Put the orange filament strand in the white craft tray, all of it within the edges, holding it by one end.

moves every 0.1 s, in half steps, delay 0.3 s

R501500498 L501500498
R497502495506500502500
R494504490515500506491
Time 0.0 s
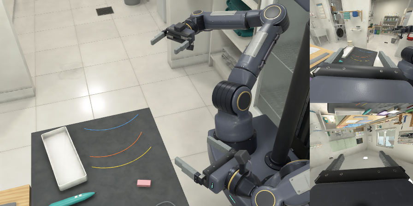C540 R498676535434507425575496434110e602654541 L515672401434507575575508565110e618625365

R489512479532500512500
R486520467551498519482
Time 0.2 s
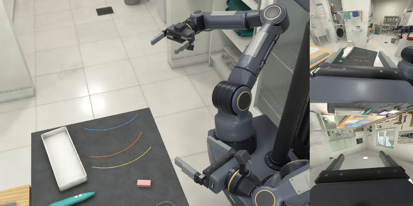C540 R498677535434508425575498434110e602654540 L515672400434507575575508565110e618625365

R480526458570496525500
R475532452582492528481e508484477
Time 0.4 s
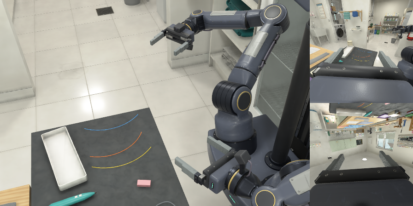C540 R497678533434512426575507434110e603654540 L515672401434507575575508565110e618625365

R474536450588486527500e506484479
R475536452588480527491
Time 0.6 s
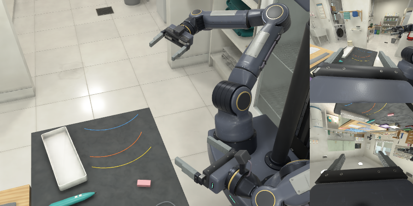C540 R495680529433524430574529439092e603652537 L515672400434507575575508565110e618625365

R477536453589474523500
R479536455586472518491
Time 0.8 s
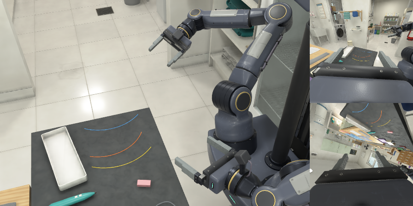C540 R492684524433538436572554456084e604650535 L515672400434507575575508565110e618625365

R478538457585468516500
R478538457585464514492
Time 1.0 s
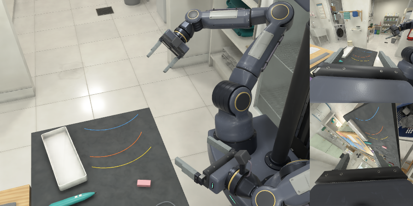C540 R490687520433548443570568476075e604649534 L515672400434507575575508565110e618625365

R480536460582460509500e462458478
R481538462584456503491e453454475
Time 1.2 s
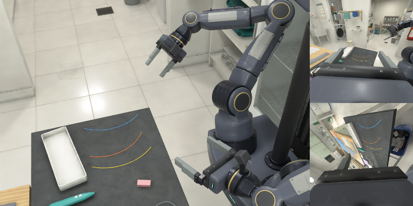C540 R488691515436560453566575507066e602646532 L515672400434507575575508565110e618625365

R481540464581452500500
R482542464578450496490
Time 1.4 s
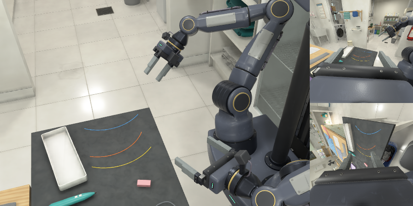C540 R485695511438570465559571538058e599641529 L515672400434507575575508565110e618625365

R484544465574444495500
R482546466567438495489
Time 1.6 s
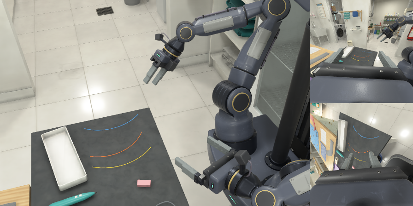C540 R483699507442579478550555567049e594636526 L515672400434507575575508565110e618625365

R483548469557432494500
R484552467553424495493
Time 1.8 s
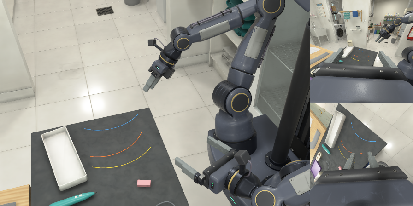C540 R481705502448585493530526592039e583629522 L515672400434507575575508565110e618625365

R485552469545422493500
R485554471542420488500
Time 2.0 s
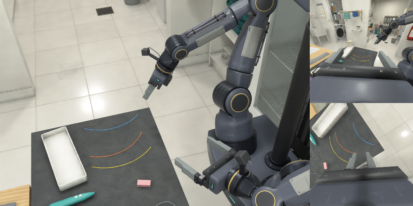C540 R479710499451587499506504600028e575626520 L515672400434507575575508565110e618625365

R486554474538420483500
R490554477535420478500
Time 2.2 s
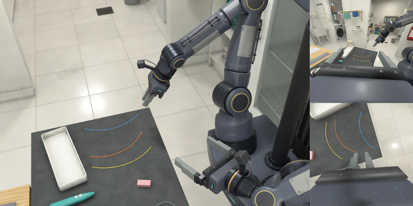C540 R478715496452588500485491598021e572625520 L515672400434507575575508565110e618625365

R491556479530420471500
R492558481524422465497
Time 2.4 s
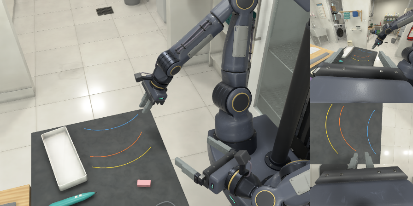C540 R476722492458591500449477583021e558622517 L515672400434507575575508565110e618625365

R492560483516434463500
R493560486508450463500
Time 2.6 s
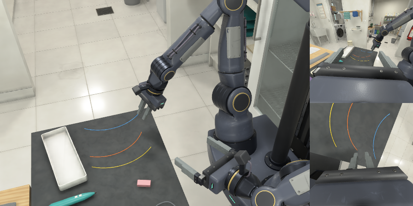C540 R475728490468595500425474561021e548622513 L515672400434507575575508565110e618625365

R497550489504468468500
R498538493500484475500
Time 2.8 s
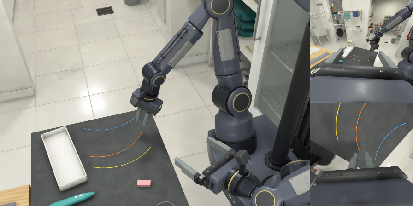C540 R474733489478598500412480544021e543622510 L515673400434507575575508565110e618625365

R501520496499494487500
R502508499
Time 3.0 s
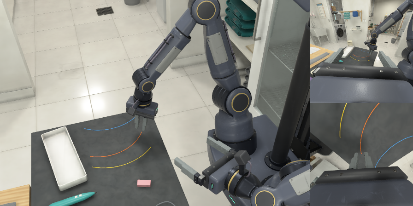C540 R473739487491600500405492529018e532623506 L515673400434507575575508565110e618625365

hold
R502498501500500500500
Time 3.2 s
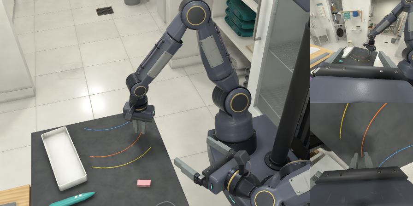C540 R473743486499600500403499525018e524626503 L515673400434507575575508565110e618625365

hold
hold
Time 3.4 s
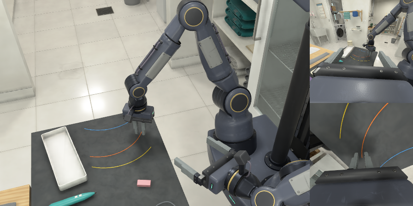C540 R473743486500600500403500524018e522626503 L515673400434507575575508565110e618625365

R499502502
R499504504
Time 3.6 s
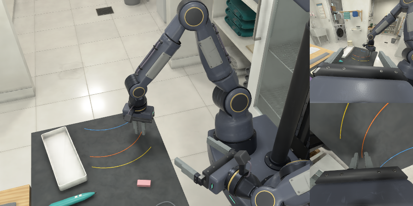C540 R473743486500600500403500524018e522626503 L515673400434507575575508565110e618625365

R500506506
R500508506
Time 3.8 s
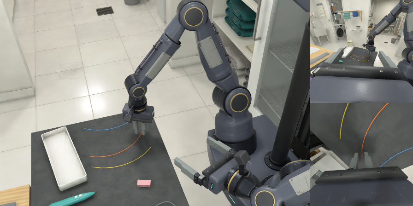C540 R473743486500600500403500524018e522626503 L515673400434507575575508565110e618625365

R500508506
R498508506
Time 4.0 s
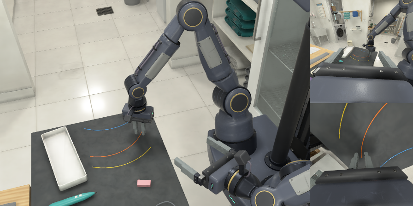C540 R472744487500600500403500524018e521627503 L515673400434507575575508565110e618625365

R499508504
R501510502
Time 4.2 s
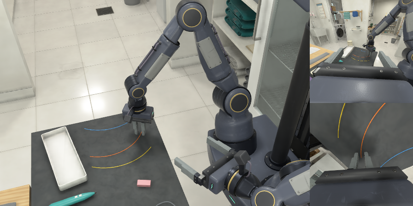C540 R472745487500600500403500524018e521627503 L515673400434507575575508565110e618625365

R502498501
hold
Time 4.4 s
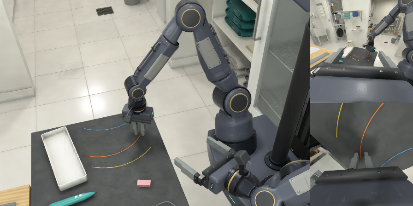C540 R472746488500600500403500524018e520627503 L515673400434507575575508565110e618625365

hold
R502500501
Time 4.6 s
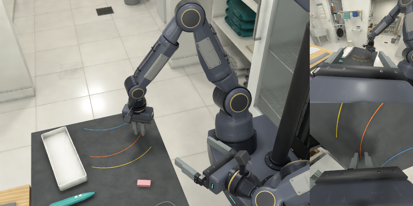C540 R472746488500600500403500524018e520627503 L515672400434507575575508565110e618625365

hold
hold
hold
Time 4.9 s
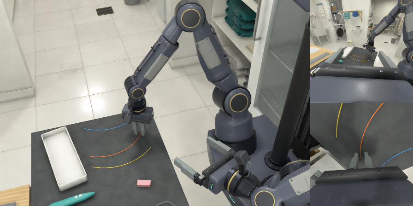C540 R472746488500600500403500524018e520627503 L515673400434507575575508565110e618625365

R501500502501500498482
hold
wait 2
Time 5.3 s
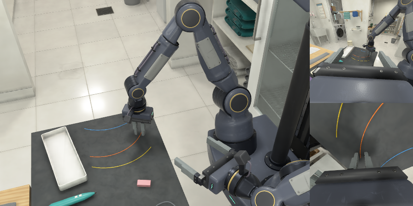C540 R472746488500600500403500524018e520627503 L515673400434507575575508565110e618625365

hold
hold
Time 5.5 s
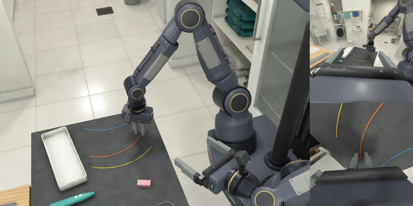C540 R472746488501600500403501524018e520627503 L515673400434507575575508565110e618625365

hold
hold
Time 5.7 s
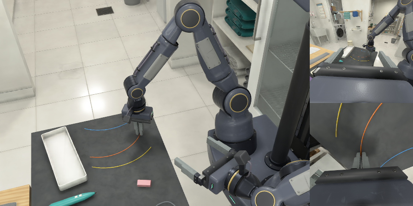C540 R472746488501600500403501524000e520627503 L515673400434507575575508565110e618625365

hold
hold
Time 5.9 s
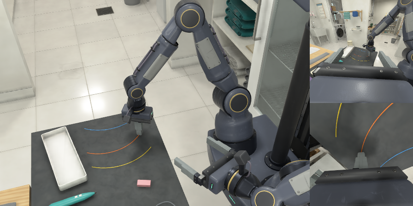C540 R472746488501600500403501524000e520627503 L515673400434507575575508565110e618625365

R502490499497500503500
R502476499492500506500
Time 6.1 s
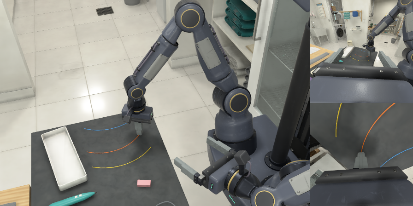C540 R472746488501600500403500524000e520627503 L515673400434507575575508565110e618625365

R502452501485500511500
R502432501478500513500
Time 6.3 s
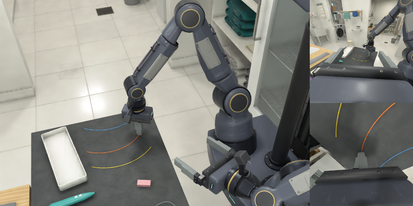C540 R472745488500600499403500524000e521627503 L515673400434507575575508565110e618625365

R500414500473500516500
R497406495471504517500
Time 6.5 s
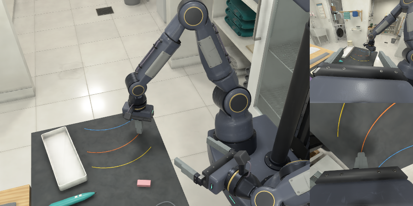C540 R472741488497600494403498524000e526626506 L515673400434507575575508565110e618625365

R488412489473512518500
R478428480479520515500
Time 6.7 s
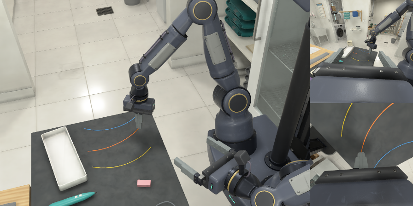C540 R472735488493599488403496525000e530624508 L515672400434507575575508565110e618625365

R465450468489532512500
R455470459494542507500
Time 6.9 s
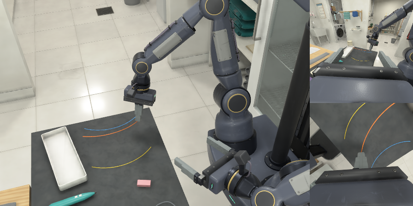C540 R471725487486596477404492527000e540623511 L515672400434507575575508565110e618625365

R448486453498550506500
R445492450500554506500
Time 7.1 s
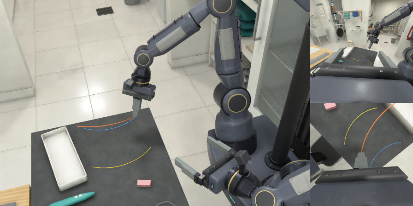C540 R468718485478594473408489537000e546622513 L515672400434507575575508565110e618625365

R443494448498556508500
R443494448496556509500
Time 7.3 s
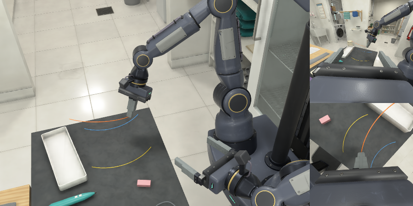C540 R463716480473593476415488551000e546622512 L515672400434507575575508565110e618625365

R443494448495556511500
R443496448495554511500
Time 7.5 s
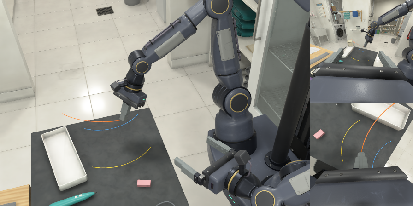C540 R456715474465592484431486571000e539622510 L515672400434507575575508565110e618625365

R443498448494554509500
R441502447494556507500
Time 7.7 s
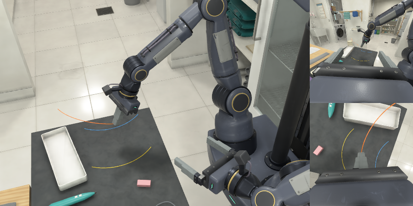C540 R450714468459590490447485583000e534622506 L515673400434507575575508565110e618625365

R441506447495556505500
R443510448498556501500
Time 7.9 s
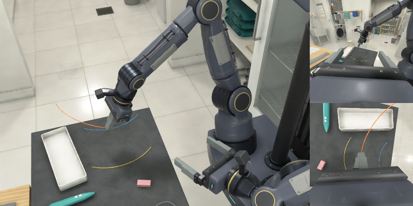C540 R445714464455589495459485590000e531623503 L515673400434507575575508565110e618625365

R443514448498556499500
R443516448501556498500
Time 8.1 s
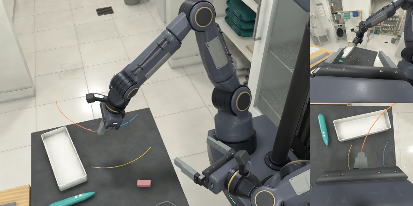C540 R437715457453588504483487598000e522625491 L515673400434507575575508565110e618625365

R443518450502556501500
R445516450501554502500
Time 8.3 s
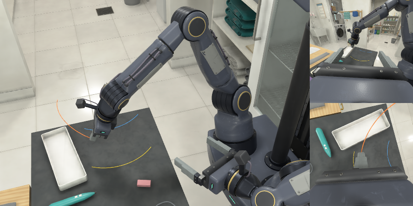C540 R431717451456589513503487599000e516628481 L515673400434507575575508565110e618625365

R453514457503546505500
R460512463502538507500
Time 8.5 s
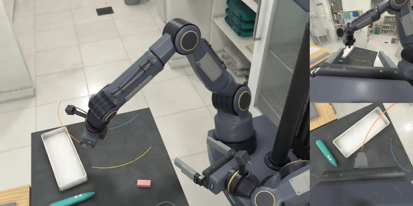C540 R425719445460589523524486596000e509634470 L515673400434507575575508565110e618625365

R471508476502528507500
R483504487501518504500
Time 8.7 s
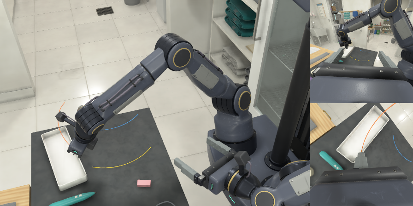C540 R420720441464588530541486590000e504641461 L515673400434507575575508565110e618625365

R493500494
hold
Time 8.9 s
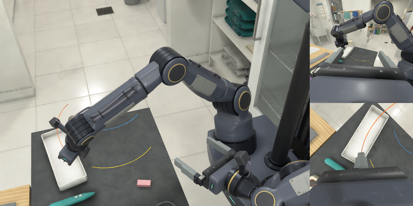C540 R416721437465587535551486585000e501647455 L515673400434507575575508565110e618625365

hold
hold
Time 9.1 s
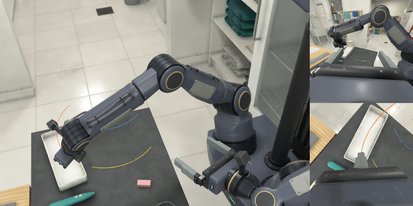C540 R415722437466587537554486583000e500648454 L515673400434507575575508565110e619625365

hold
hold
hold
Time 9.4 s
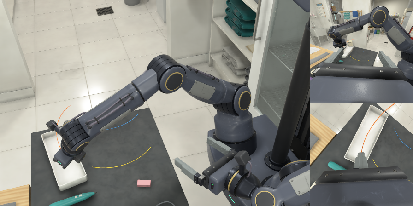C540 R415722436466587536554486583000e500649453 L515673400434507575575508565110e618625365

R503498505
hold
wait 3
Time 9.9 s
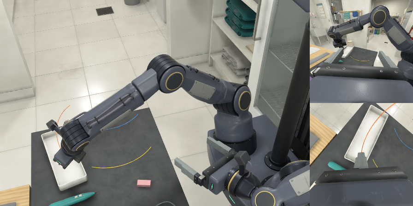C540 R415722437466587536554486583000e500648454 L515673400434507575575508565110e618625365

R502502501497496497500
R502508501493492496500
R502520501484484492500
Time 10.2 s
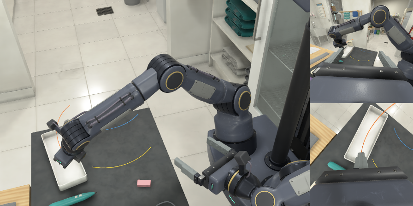C540 R415722437466587536554486583000e500648454 L515673400434507575575508565110e618625365

R502530499478476488500
R502538501474470489500
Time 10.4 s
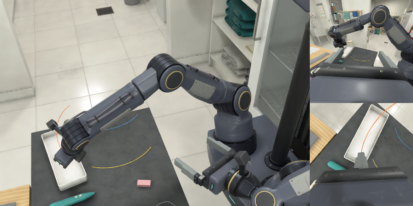C540 R415722437466588533551487585000e500648455 L515673400434507575575508565110e618625365

R504548499472468489500
R504550501475474491500
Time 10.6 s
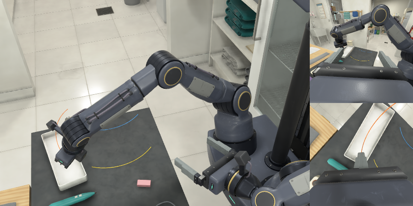C540 R415726436468591524544492590000e499647460 L515673400434507575575508565110e618625365

R502550501481482495500
R502546499488490497500
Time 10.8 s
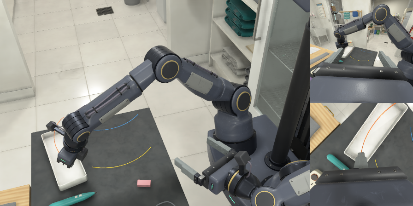C540 R416731436470595511533499595000e497646466 L515673400434507575575508565110e618625365

R502540499496494499500
R502526501
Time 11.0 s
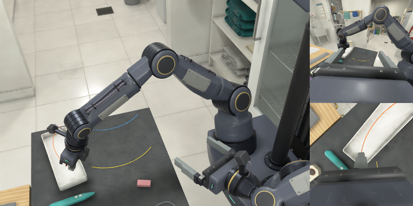C540 R416736436471596502526505596000e495647470 L515673400434507575575508565110e618625365

R501514502
R501506502
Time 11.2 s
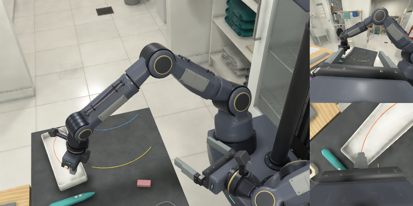C540 R416740436472596500524507597000e494648471 L515673400434507575575508565110e618625365

hold
hold
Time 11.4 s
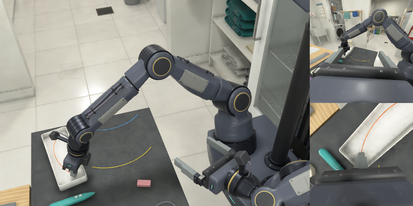C540 R416742436471596500523507597000e493650470 L515673400434507575575508565110e618625365

hold
hold
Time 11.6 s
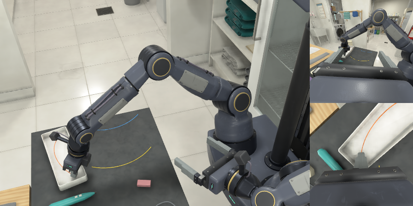C540 R416743436472596500523507597000e492650470 L515673400434507575575508565110e618625365

R502498501500500500525
hold
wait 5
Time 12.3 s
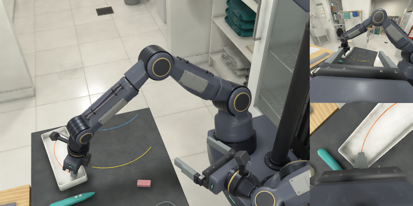C540 R416743436472596500523507597006e493650470 L515673400434507575575508565110e618625365

hold
hold
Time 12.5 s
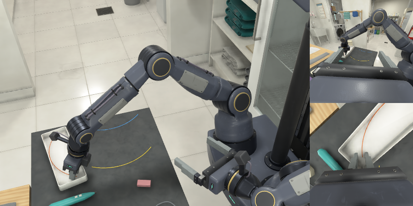C540 R416743436472596500523507597025e493650470 L515673400434507575575508565110e618625365

hold
R501492502
R501482502
R504466501498500501500
R508452502498500501512
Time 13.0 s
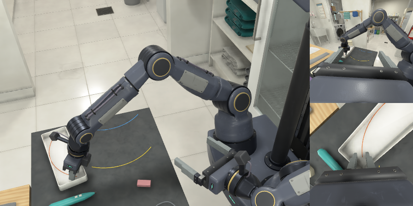C540 R416743436472596500523507597025e493650470 L515673400434507575575508565110e618625365

R517440506497500505500
R529430510494500509531
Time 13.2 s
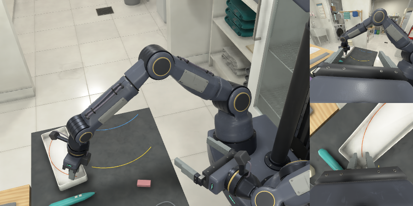C540 R416741436472596500523507597025e494648471 L515673400434507575575508565110e618625365

R543424516488498513500
R553422518485498519524
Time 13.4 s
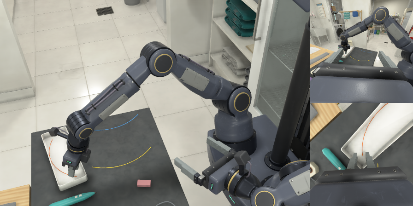C540 R416735436471596499523508597026e496644473 L515673400434507575575508565110e618625365

R555432520485498519500
R549442517486498515507
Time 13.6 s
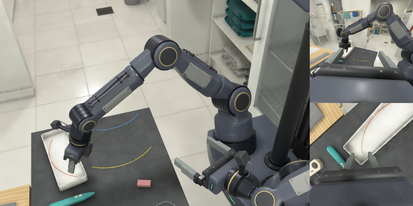C540 R419730437468595497523511597048e499641475 L515673400434507575575508565110e618625365

R536458512489498510500
R523472506494498507500
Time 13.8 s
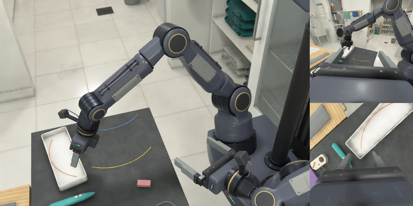C540 R426720439460591490521519596072e511631484 L515673400434507575575508565110e618625365

R511486505497500503500
hold
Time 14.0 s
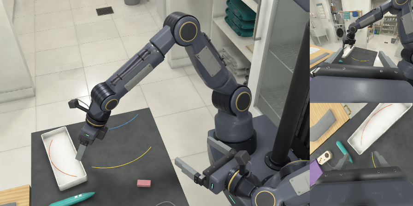C540 R429716441457589487519524595077e514629486 L515672400434507575575508565110e618625365

hold
hold
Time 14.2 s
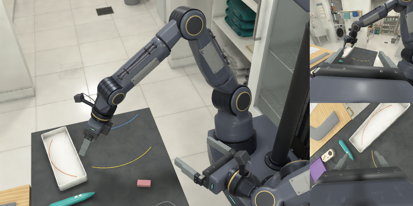C540 R432712442454588484518527595077e518627489 L515673400434507575575508565110e618625365

hold
hold
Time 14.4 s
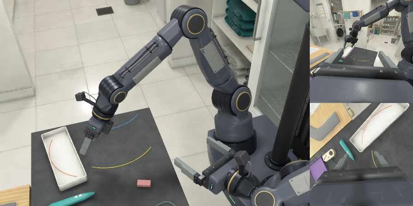C540 R432712442454587483518528594077e518626490 L515673400434507575575508565110e618625365

hold
hold
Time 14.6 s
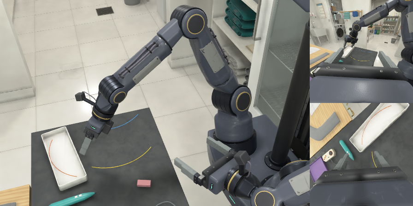C540 R432712442454587484518527594077e518626490 L515673400434507575575508565110e618625365

hold
hold
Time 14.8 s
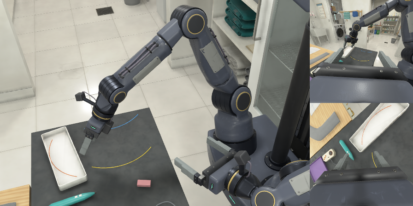C540 R432712442454587484518527594077e518626490 L515673400434507575575508565110e618625365

hold
hold
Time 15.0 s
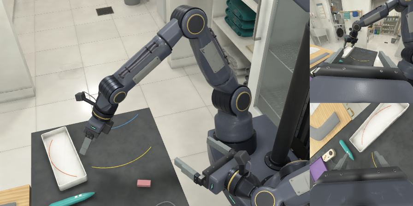C540 R432712442454587484518527594077e518626490 L515673400434507575575508565110e618625365

hold
hold
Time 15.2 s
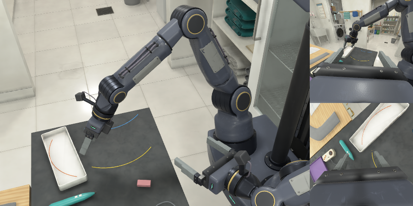C540 R432712442454587484518527594077e518626490 L515673400434507575575508565110e618625365

done
